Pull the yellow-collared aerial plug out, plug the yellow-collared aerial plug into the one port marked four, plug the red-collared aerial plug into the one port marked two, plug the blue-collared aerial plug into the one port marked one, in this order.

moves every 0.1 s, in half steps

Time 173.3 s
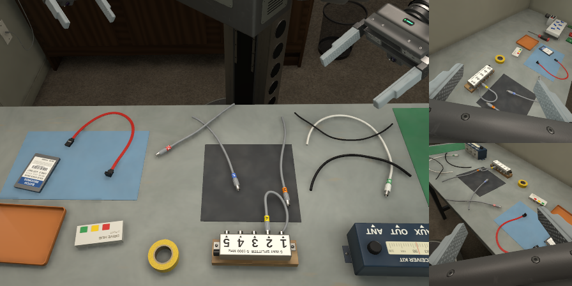C553 R430613427553545429438463431110e364617517 L555595352421542455453506588110e645602422

L500500500500500500460
L495508496503496499460
L487520490505490498460
L479536483509482495460
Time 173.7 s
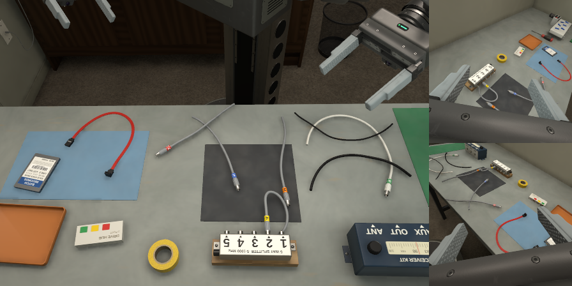C553 R430613427553545429438463431110e364617517 L553598350424544452449504586084e645601421

L472550476512474493460
L468558465515470492460
L468560456515470492460
L467566449515468492473
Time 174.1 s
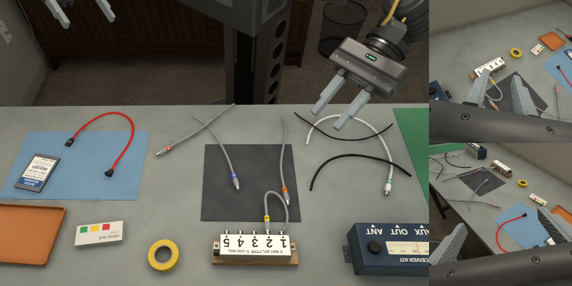C553 R430613427553545429438463431110e364617517 L547611342438554443431498573027e642595409

L463574447515466492500
L458578454517466492500
L457578464517468492500
L466560478512474493500
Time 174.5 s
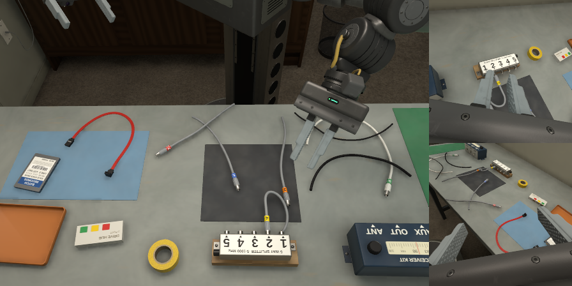C553 R430613427553545429438463431110e364616517 L538627333456564438416495554021e630590386

L481534489506484496500
L492518498504490497500
L496514500504492497500
L494514499504494497500
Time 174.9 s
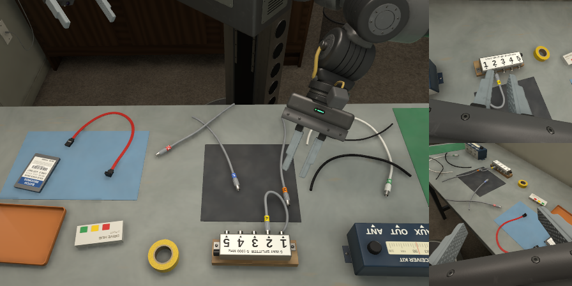C553 R430613427553545429438463431110e364616517 L536631332462567436412495547021e622591376

L493516497504494497500
L492514498504494497500
L491516500503494499500
L491518500504494500500
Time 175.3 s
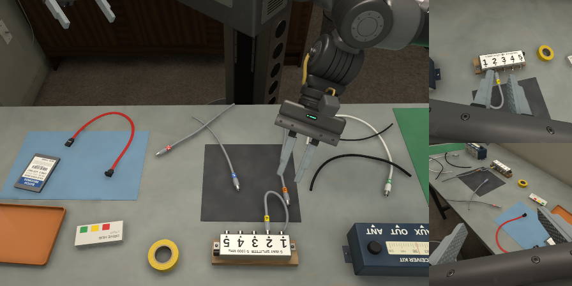C553 R430613427553545429438463431110e364617517 L534635332465569436410495544021e617593371

L493516501503494499500e476502480
L492512498504494497500
Re498500499 L490516498504492497500e474466481
L494520499504488495500e470448479
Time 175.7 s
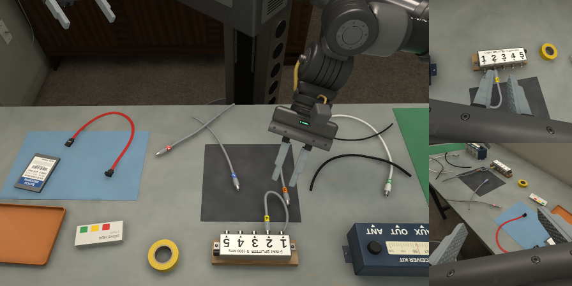C553 R430613427553545429438463431110e364616517 L532639332468571437409494540021e613593367

L495518496504484495500e461436475
L500522496505482494500e451432473
L503526493505480494500e453440473
L498534490508478493500e440450467
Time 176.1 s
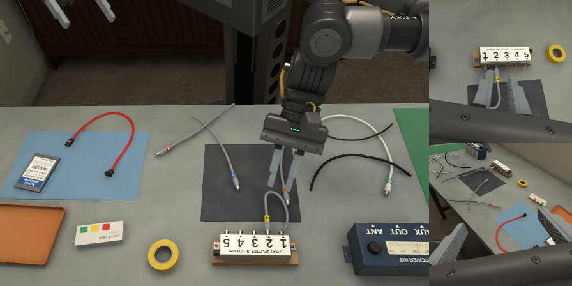C553 R430613427553545429438463431110e364616517 L531643331477574437405495530021e606583362

L488552488512474493500e418460457
L482560483515472492500e403464457
L484554483514472493500e410468466
L488542488511478494500e429478478
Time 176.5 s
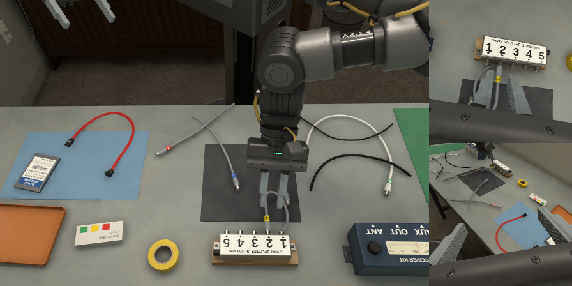C553 R430613427553545429438463431110e364616517 L527655327493581442400498510021e587576354

L494528493509484495500e456490486
L498522495506490496500e469500490
L498514495503494499500e485500495
hold
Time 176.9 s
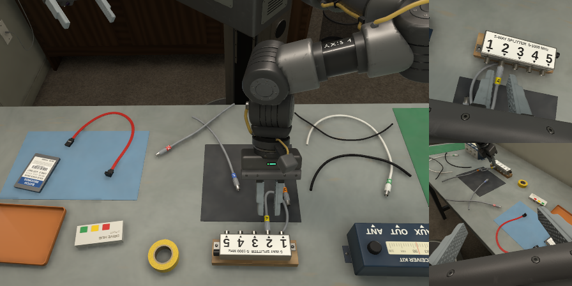C553 R430613427553545429438463431110e364616517 L527659326498583444400500503021e579574351

hold
L501500503
hold
hold
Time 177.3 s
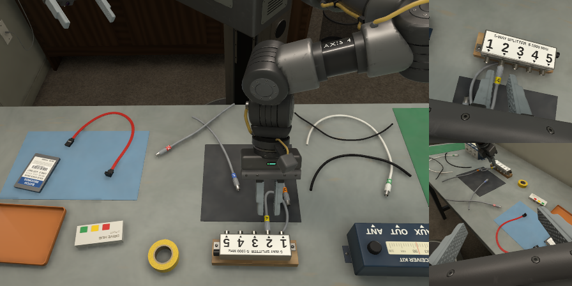C553 R430613427553545429438463431110e364616517 L527659326498583444400500503021e579574351

L499514493
L499528488
L501532487
L501530489500502500500
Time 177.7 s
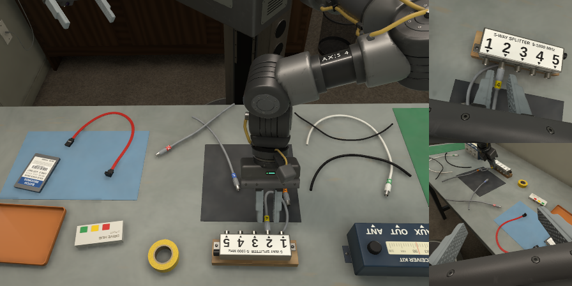C553 R430613427553545429438463431110e364616517 L527665324499583445400500503021e579577351

L500524491
L500518496
L499512497
L499508497
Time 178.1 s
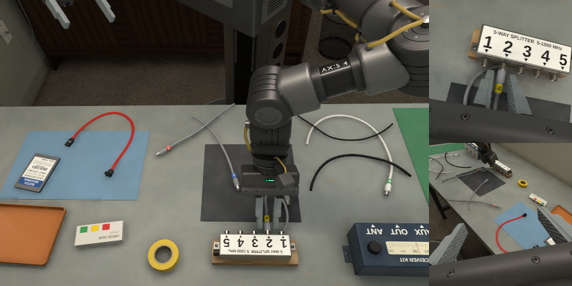C553 R430613427553545429438463431110e364616517 L526669323498583444400500503021e579580350

hold
hold
L500500500500500500478
hold
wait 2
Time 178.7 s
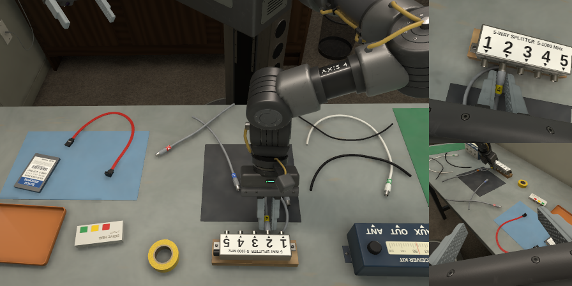C553 R430613427553545429438463431110e364616517 L526669322498583444400500503012e579581350

hold
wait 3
L499498506
L501498512
L501498516
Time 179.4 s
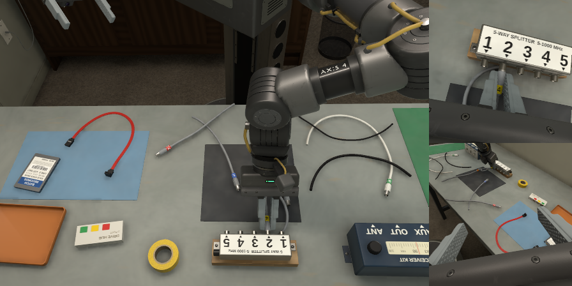C553 R430613426553545429438463430110e364616517 L526669322498583444400500503011e579580350

L501498522
L501498527
L501498525
L501500512
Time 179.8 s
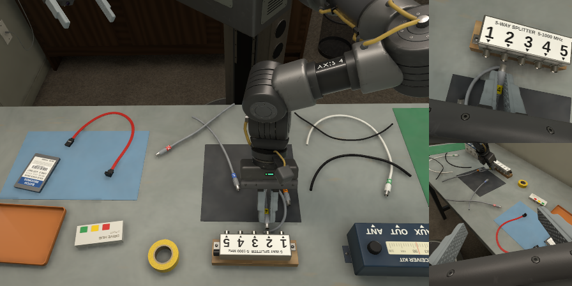C553 R430613427553545429438463431110e364616517 L526668327498583444400500503011e578580350

L502502505
hold
L499500502
hold
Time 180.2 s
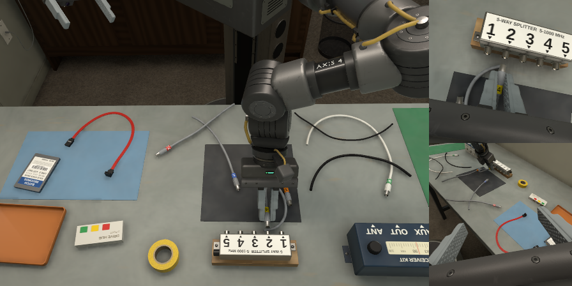C553 R430613427553545429438463431110e364616517 L527669327498583444400500503011e577580350

hold
hold
L491482505
L478466509
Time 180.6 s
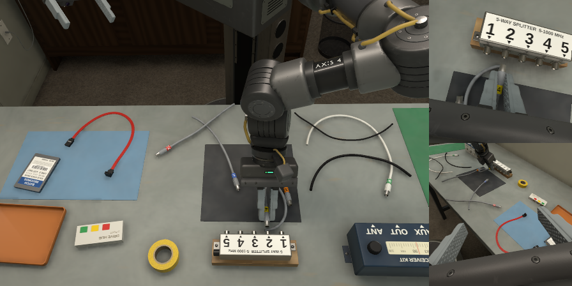C553 R430613427553545429438463431110e364616517 L526668328498583444400500503011e577579350

L456464513e447462495
L442476510503500499500e427464495
L443502504
L456526499
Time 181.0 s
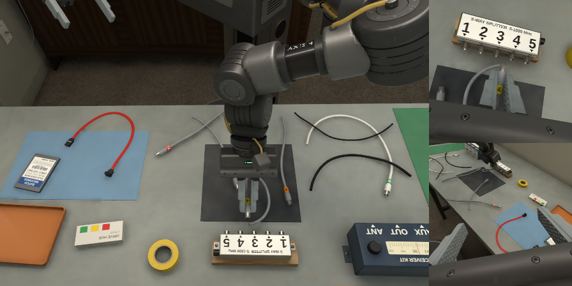C553 R430613427553545429438463431110e364616517 L515663330499584445400501503011e563573348

L478532494
L495526491499500502500
L502514490
L502506492
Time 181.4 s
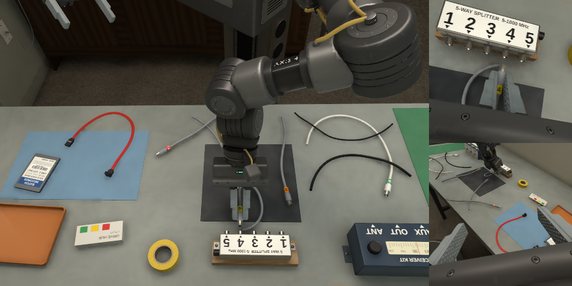C553 R430613427553545429438463431110e364616517 L513669328498584445400500503011e560577347

hold
hold
hold
L501498494
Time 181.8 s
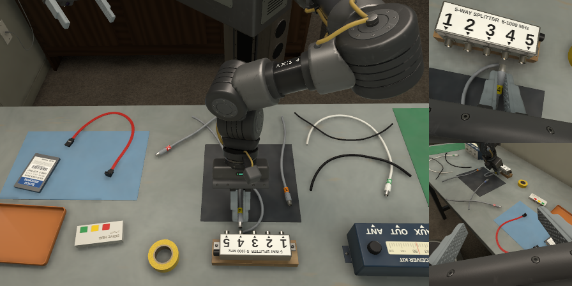C553 R430613427553545429438463431110e364616517 L513669327498584445400500503011e561577347

L500498487
L500500487
L501500489
L499500488
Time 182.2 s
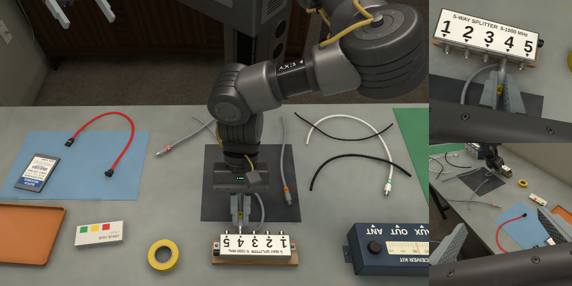C553 R430613427553545429438463431110e364616517 L512669325498584445400500504011e562577347

L501500485498500499500
L500500482
L500500476
L499500475
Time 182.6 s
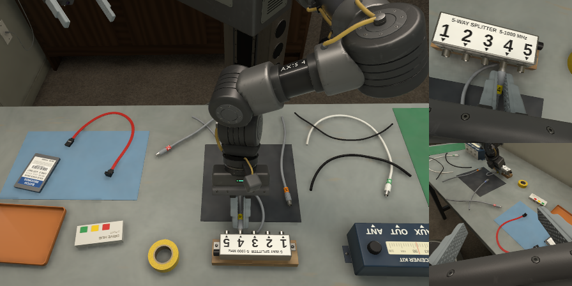C553 R430613427553545428438463431110e364616517 L512669324498584446400500504011e563578347

L500500476
L500500482
hold
L501500489
L500500496
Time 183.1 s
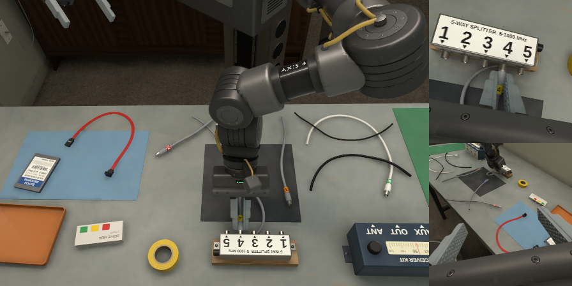C553 R430613427553545428438463431110e364616517 L512669323498584446400500504011e563578347

L500500500
L501500503
hold
hold
L501500503500500500510
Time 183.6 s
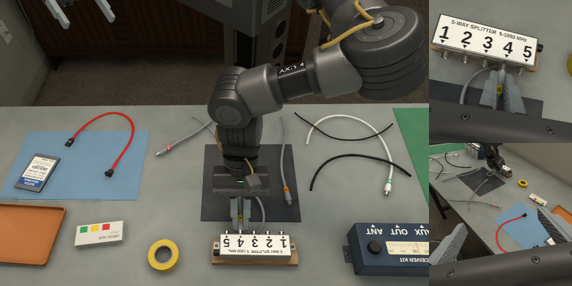C553 R430613427553545429438463431110e364616517 L512669323498583444400500503011e562578347

L501500503500500500508
hold
hold
hold
hold
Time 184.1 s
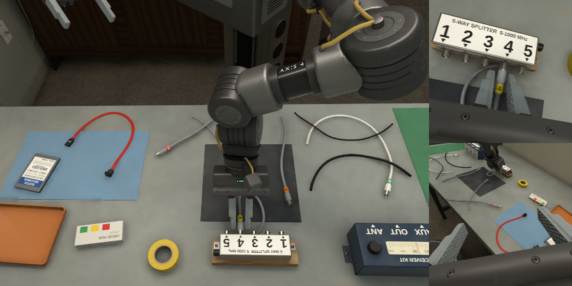C553 R430613427553545429438463431110e364616517 L513669323498583444400500503019e562578347

L498482508500506500500
L496466518500514500507
L485464533500522500500
L470470545500530500500
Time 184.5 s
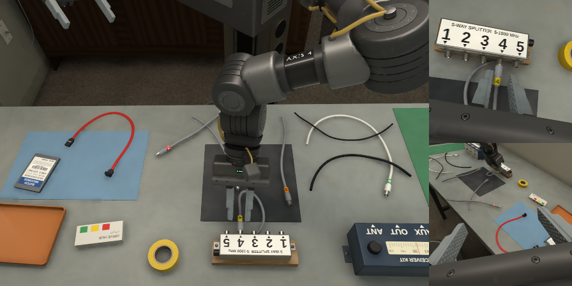C553 R430613427553545429438463431110e364616517 L511664327493583445401500513026e565575348

L454484556500532500500e479482501
L441496565500534500500e456484499
L435500569500534500500e444492498
L435502567503534499500e445496499
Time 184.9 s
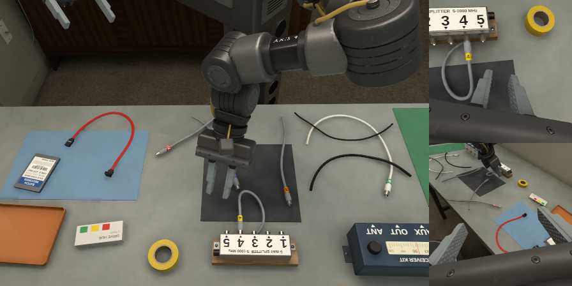C553 R430613427553545429438463431110e364616517 L499661340479583448407500538026e557572348

L437502568503534499500e447498499
L438502570500536500500e444496502
L435500571499536502500
L435500571500534500500
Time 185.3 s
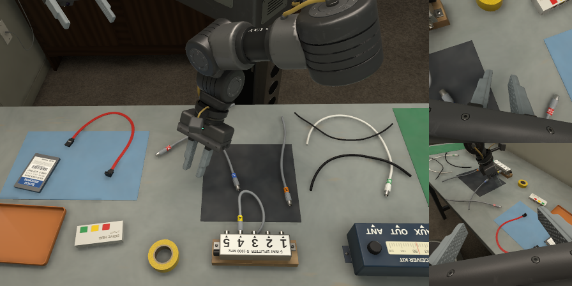C553 R430613427553545429438463431110e364616517 L485662355467583455420500561026e544572349

L436502569502534501500
L438504570502536501500
L447504561500532500500
L456506550500524500500e459504507
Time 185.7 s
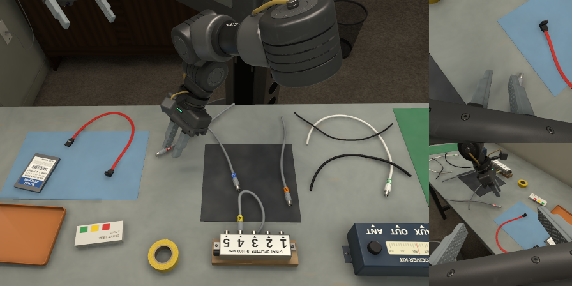C553 R430613427553545429438463431110e364616517 L472662370457583465438501578026e532573350

L467506537502518501500
L479504526502512501500
L491504515500508500500
L494502508
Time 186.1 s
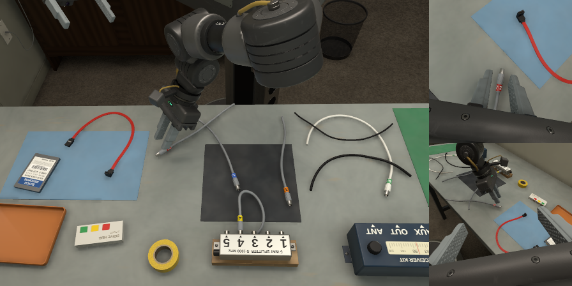C553 R430613427553545429438463431110e364616517 L467664376454584470446500584026e527574351

L496500505500502500500
L499500502
hold
hold
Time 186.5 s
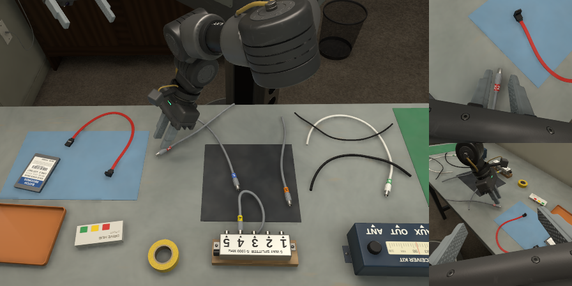C553 R430613427553545429438463431110e364616517 L466664376454584471447500585026e527575351

L498518499500496500494
L496536498500494500500
L496540498
L500532500500498500500
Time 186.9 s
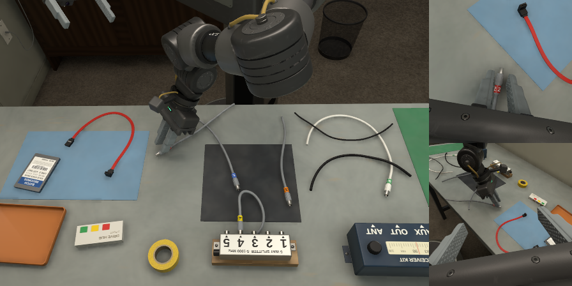C553 R430613427553545429438463431110e364616517 L466670376454584469445500583020e524580351

L502522501
L500512500
L500506500
L500502500
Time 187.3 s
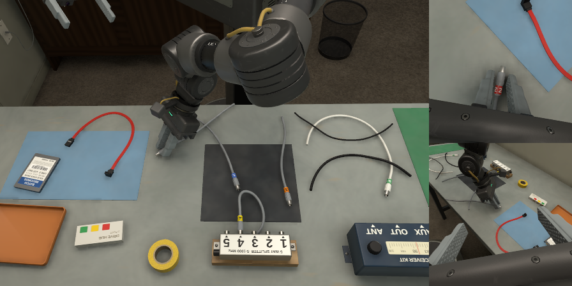C553 R430613427553545429438463431110e364616517 L466673376455584469444500583020e523583350

hold
L500500500500500500480
hold
hold
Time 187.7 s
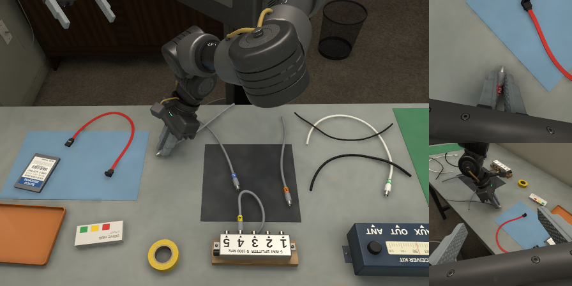C553 R430613427553545429438463431110e364616517 L466673376455584469444500583012e523583350

hold
hold
hold
L513486491499492502500
L530470479499484502500
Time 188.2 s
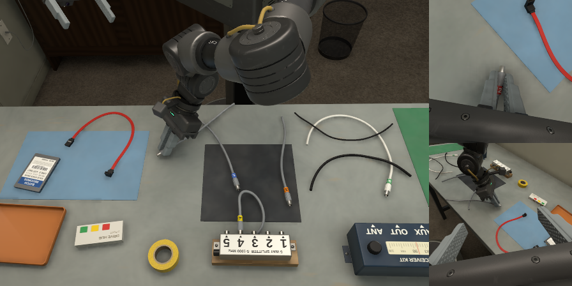C553 R430613427553545429438463431110e364616517 L468671375455583467441500581010e524582350

L546456469500476500500e514440507
L559450459500468500500e520430509
L570460451498464499500e532444502
L577476444498464499500e546466497
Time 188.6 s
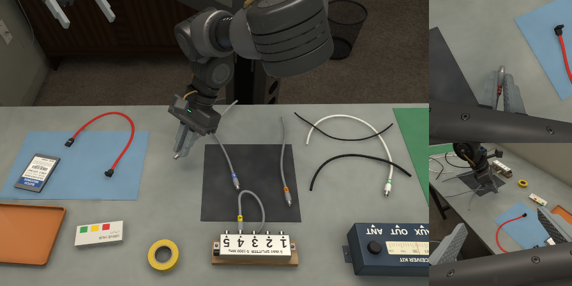C553 R430613427553545429438463431110e364616517 L481662365463583458424500565010e529570351

L584488438498462499500e557480492
L587496437500462500500e562488494
L588500440500462500500e570496491
L588500440498464499500e574502493
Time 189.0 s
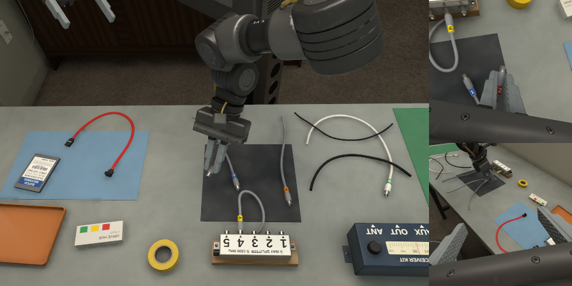C553 R430613427553545429438463431110e364616517 L500661352476583449409499541011e544568350

L586500439498464499500
L588500440500462500500
L588500440500462500500
L586502439498464499500
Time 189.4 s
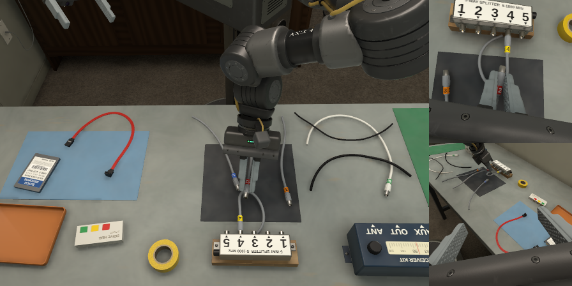C553 R430613427553545429438463431110e364616517 L517661341489583445402499518011e564570349

L565514442498472499500
L540526448498482499500e543524503
L518528458
L503522470500498500500
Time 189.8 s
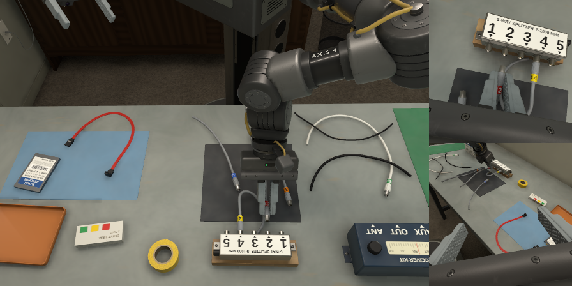C553 R430613427553545429438463431110e364616517 L527667329498582443400500503011e575575350

L499512479
L499504488
L500500496
hold
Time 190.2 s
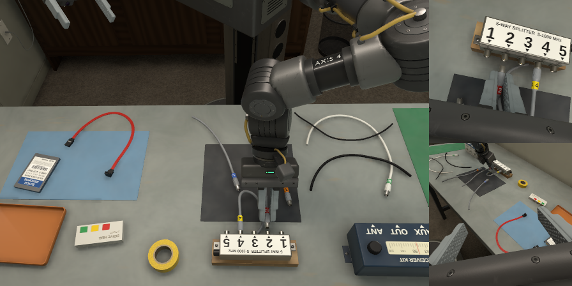C553 R430613427553545429438463431110e364616517 L527668326498582443400500503011e576577350

hold
hold
L498500495498500499500
L499500488
L499500488
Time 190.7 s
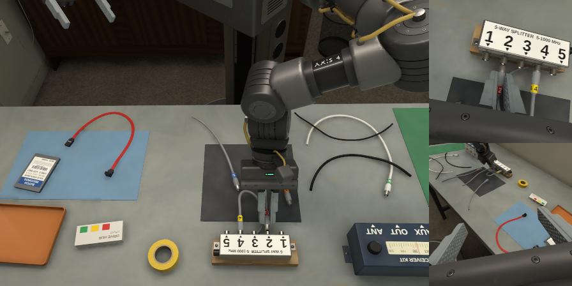C553 R430613427553545429438463431110e364616517 L526668325498582443400500503011e576577350

L501500489
L499500488
L500500487
L500500482497500501500e515518501
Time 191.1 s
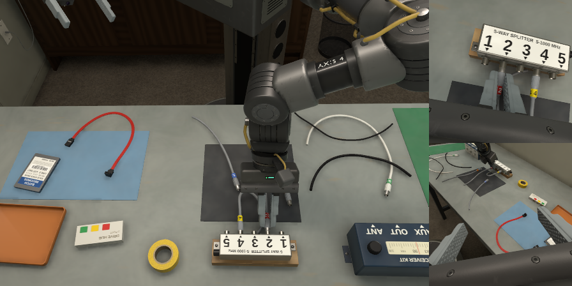C553 R430613427553545428438463431110e364616517 L526668323498582443400500503011e577578350

L500500476e515520501
L499502475e511512501
L499502478
L500500482
L499500484
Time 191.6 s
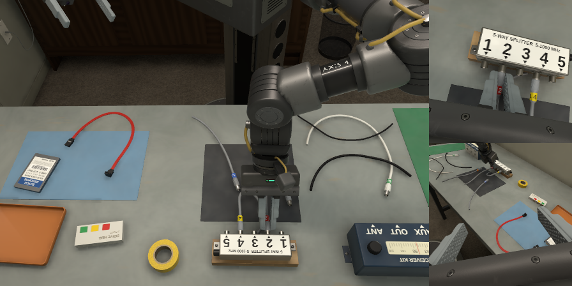C553 R430613427553545428438463431110e364616517 L526668322498582444400500504011e580581350

L501500489
L500500496
L500500500
L500500504
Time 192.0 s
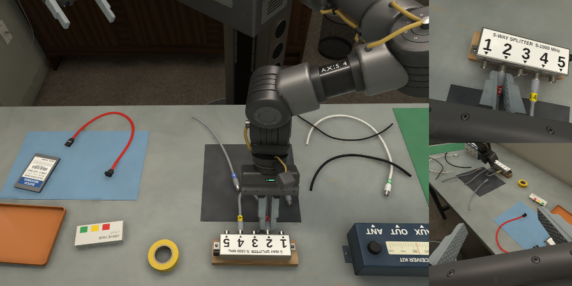C553 R430613427553545429438463431110e364616517 L526668322498582442400500503011e579580350

hold
hold
L500500504502500501510
L500500504502500501508
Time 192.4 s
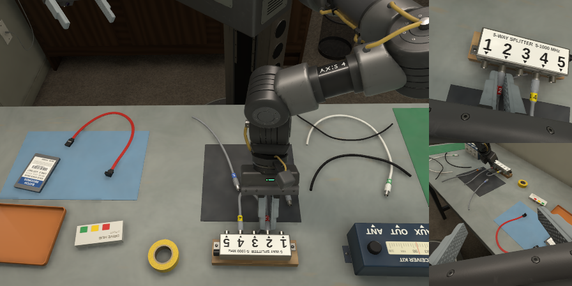C553 R430613427553545429438463431110e364616517 L526668322498581442400500503011e579581350

hold
hold
hold
hold
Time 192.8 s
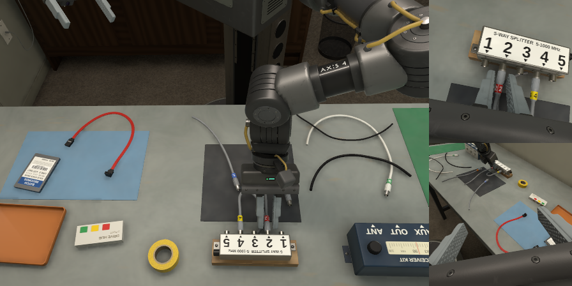C553 R430613427553545429438463431110e364616517 L527668323498581442400500503019e579581350

L500482509501496498500
L499464522503492499507
L483462545502486501500e438450495
L468474567502482501500e383430496
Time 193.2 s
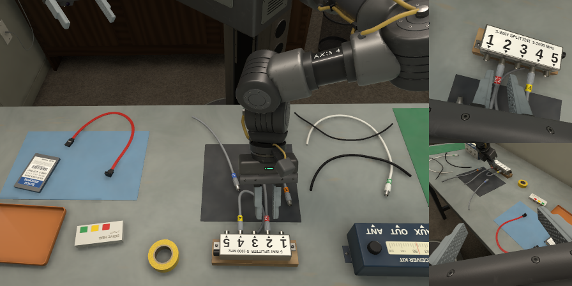C553 R430613427553545429438463431110e364616517 L526663326500582443400499499022e573575350

L456488579501480498500e332420505
L452498583503478499500e312422524
L457506577503480499500e334450533
L467510566503484499500e374484529
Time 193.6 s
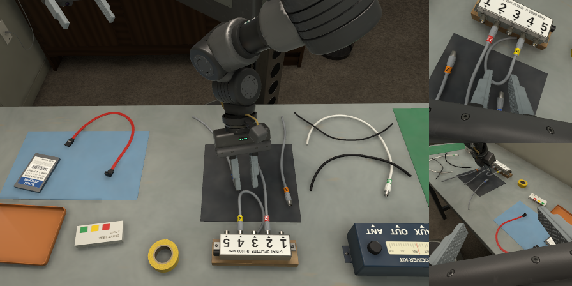C553 R430613427553545429438463431110e364616517 L517661342508583444401499485026e537560353

L477512549503488499500e412500523
L483510532503492499500e444502516
L489508519e465498512
L495504511500498500500e475494510
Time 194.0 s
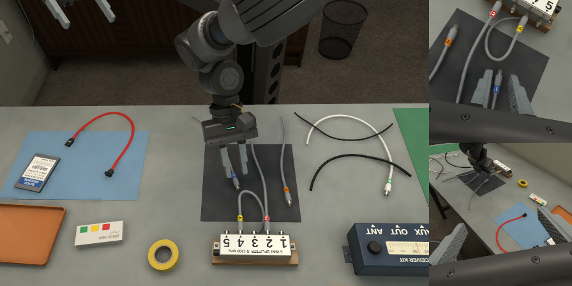C553 R430613427553545429438463431110e364616517 L512664352513583446403500477026e523560357

L500502504500498500500e488494507
hold
L500500500
hold
L500502500500500500494
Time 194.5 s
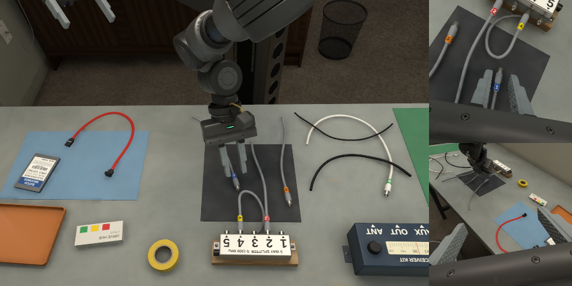C553 R430613427553545429438463431110e364616517 L511664353513583446403500476026e521559358

L501518498
L503534495
L503538495
L501532498
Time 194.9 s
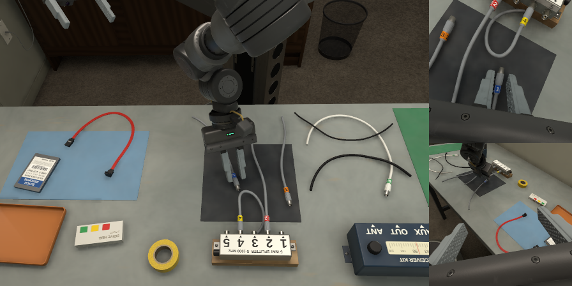C553 R430613427553545429438463431110e364616517 L512670352514583446403500476020e520565356

L499520502
L499512502
hold
hold
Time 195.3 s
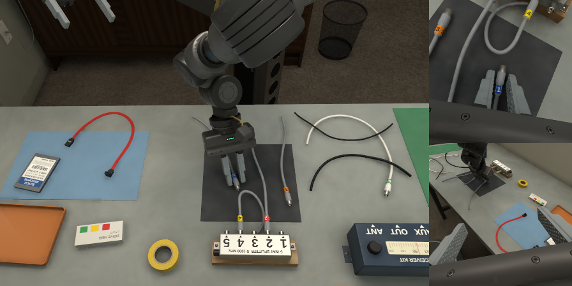C553 R430613427553545429438463431110e364616517 L512673352514583446403500476020e519568356

L500500500500500500480
hold
hold
hold
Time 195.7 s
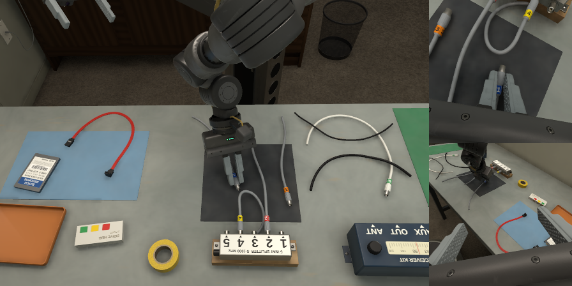C553 R430613427553545429438463431110e364616517 L512673352514583446403500476011e518568356

hold
hold
L504482497500504500500
L508462493500510500500
L521452483502514501500
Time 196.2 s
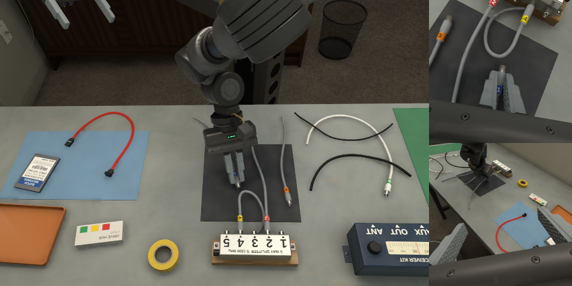C553 R430613427553545429438463431110e364616517 L512670352512583446402500478011e522565355

L539452470502518501500
L557470454500520500500
L568490444500520500500e664510480
L570502440500518500500
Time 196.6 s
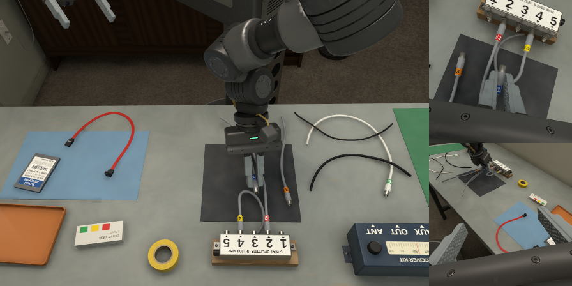C553 R430613427553545429438463431110e364616517 L523662342504584446400500493011e552561351

L565506442500518500500e691556504
L545516446500514500500e651576509
L524524454e594574507
L508524464e547554502
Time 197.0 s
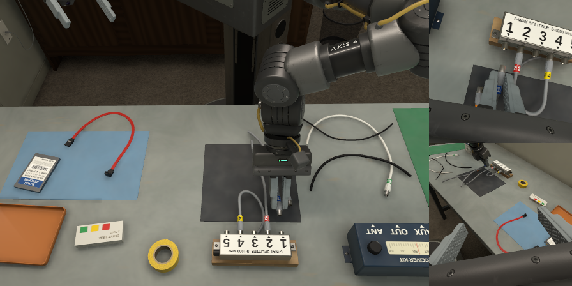C553 R431613427553545429438463431110e364616517 L534666331499584446400500503011e583575352

L499516473498502499500e522530501
L497506483e511516501
L500502491499500502500e513516501
hold
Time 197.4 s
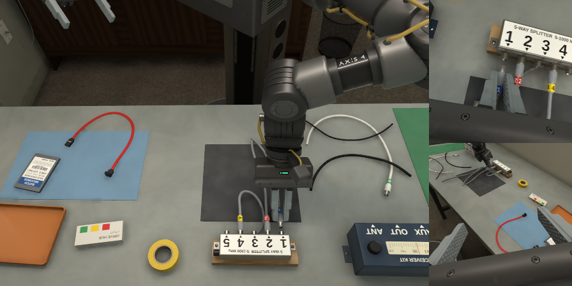C553 R430613427553545429438463431110e364616517 L534668326498584446400500503011e587581353

hold
hold
hold
hold
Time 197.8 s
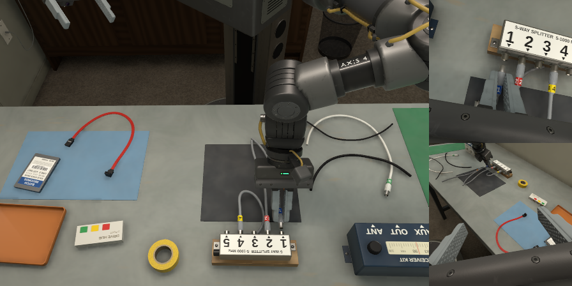C553 R430613427553545429438463431110e364616517 L534668326498584445400500503011e587581353

hold
L498500495
L499500488
L500500487
L499500488
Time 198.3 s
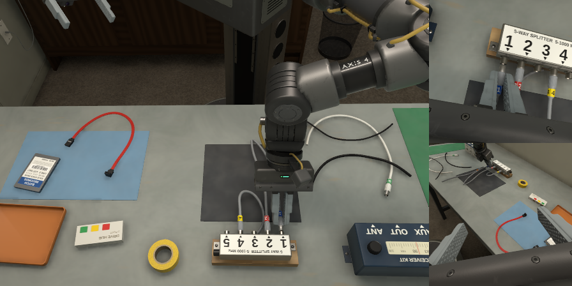C553 R430613427553545429438463431110e364616517 L533668324498584446400500503011e588581353

L499498488
L500500487
L500500482
L498500477
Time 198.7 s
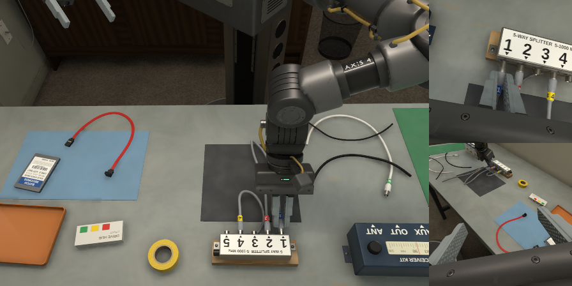C553 R430613427553545428438463431110e364616517 L533668323498585447400500504011e588582353

L499500475
hold
L500500482
L499500484
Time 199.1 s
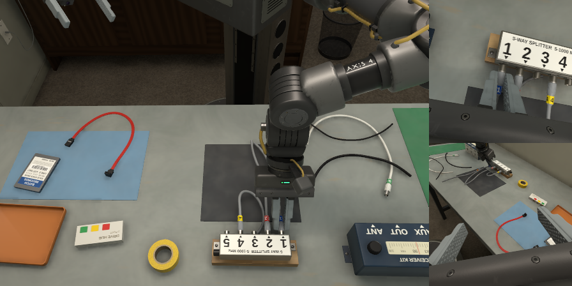C553 R430613427553545428438463431110e364616517 L533668322498585447400500504011e589582353

L501500489e504512500
L500500496e504516500
L500500500e498506499
L498500504
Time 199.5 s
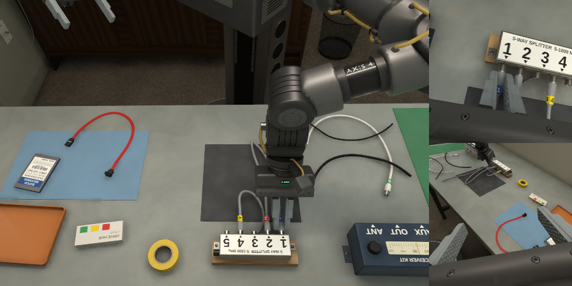C553 R430613427553545429438463431110e364616517 L533668322498584446400500503011e589584353

hold
hold
L500500504500500500510
L500500504500500500508
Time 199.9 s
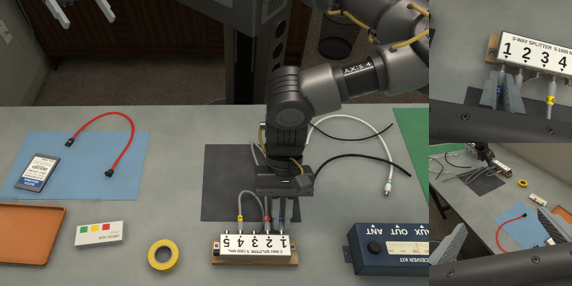C553 R430613427553545429438463431110e364616517 L533668322499583445400500503011e588583353

hold
hold
L499496502
L499484506
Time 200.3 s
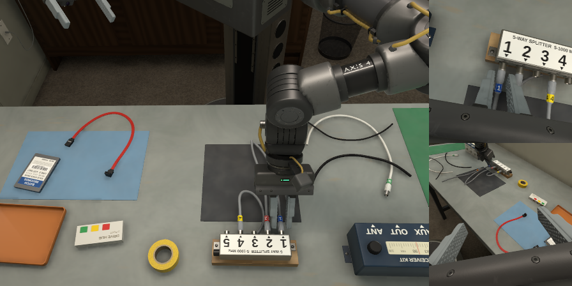C553 R430613427553545429438463431110e364616517 L533668323498584445400500503019e588583353

L500468513500500500540
L501448522500500500540
L502436529500500500540e501460507
L501430536500500500531e493438510
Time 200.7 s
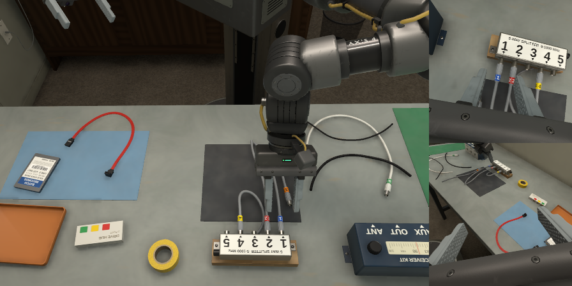C553 R430613427553545429438463431110e364616517 L533658327498584445400500503043e589578354

L501428540e486420516
L501434540e484420519
L503446535e489434519
L503462526e491450515
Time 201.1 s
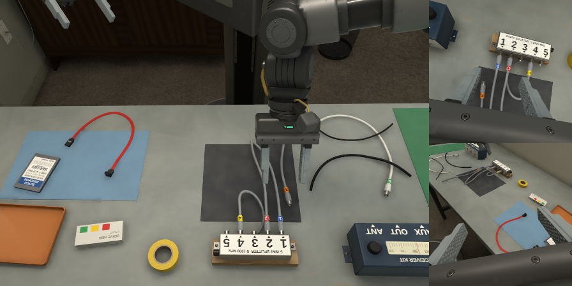C553 R430613427553545429438463431110e364616517 L534644335498583445400499503059e587563358

L501476516e492466512
L501488507
hold
hold
hold
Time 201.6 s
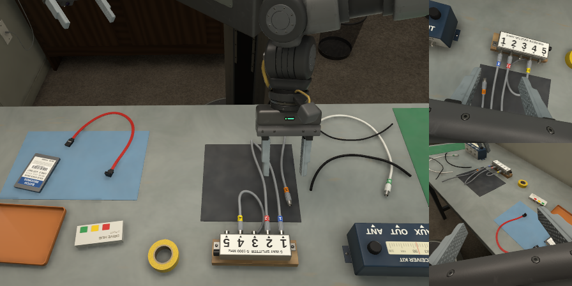C553 R430613427553545429438463431110e364616517 L534641337498584445400500503059e587558360

hold
L500498500498500499500
hold
hold
hold
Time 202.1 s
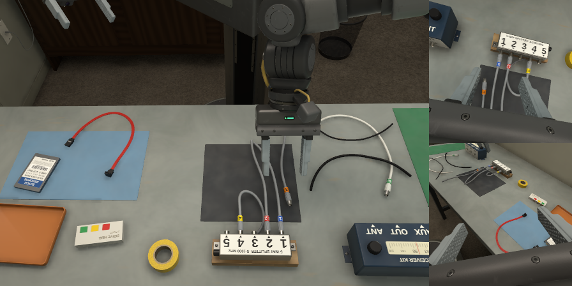C553 R430613427553545429438463431110e364616517 L534640337498583445400500503059e586558360

hold
hold
hold
hold
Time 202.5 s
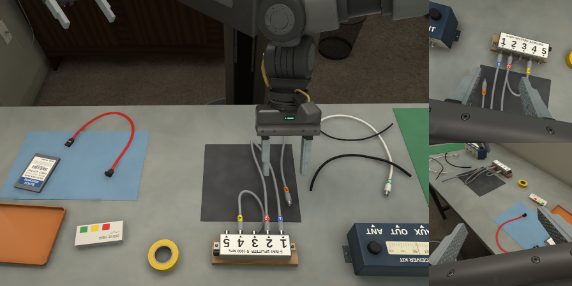C553 R430613427553545429438463431110e364616517 L534640337498583445400500503059e586558359

hold
hold
hold
hold
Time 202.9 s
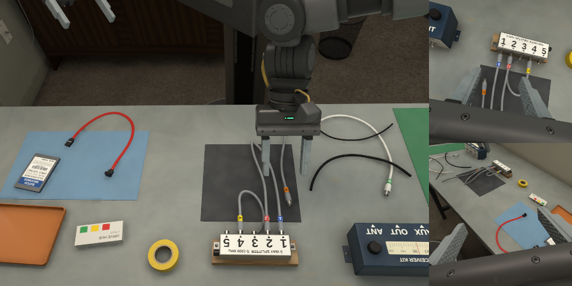C553 R430613427553545429438463431110e364616517 L534640337498583445400500503059e586558359

done
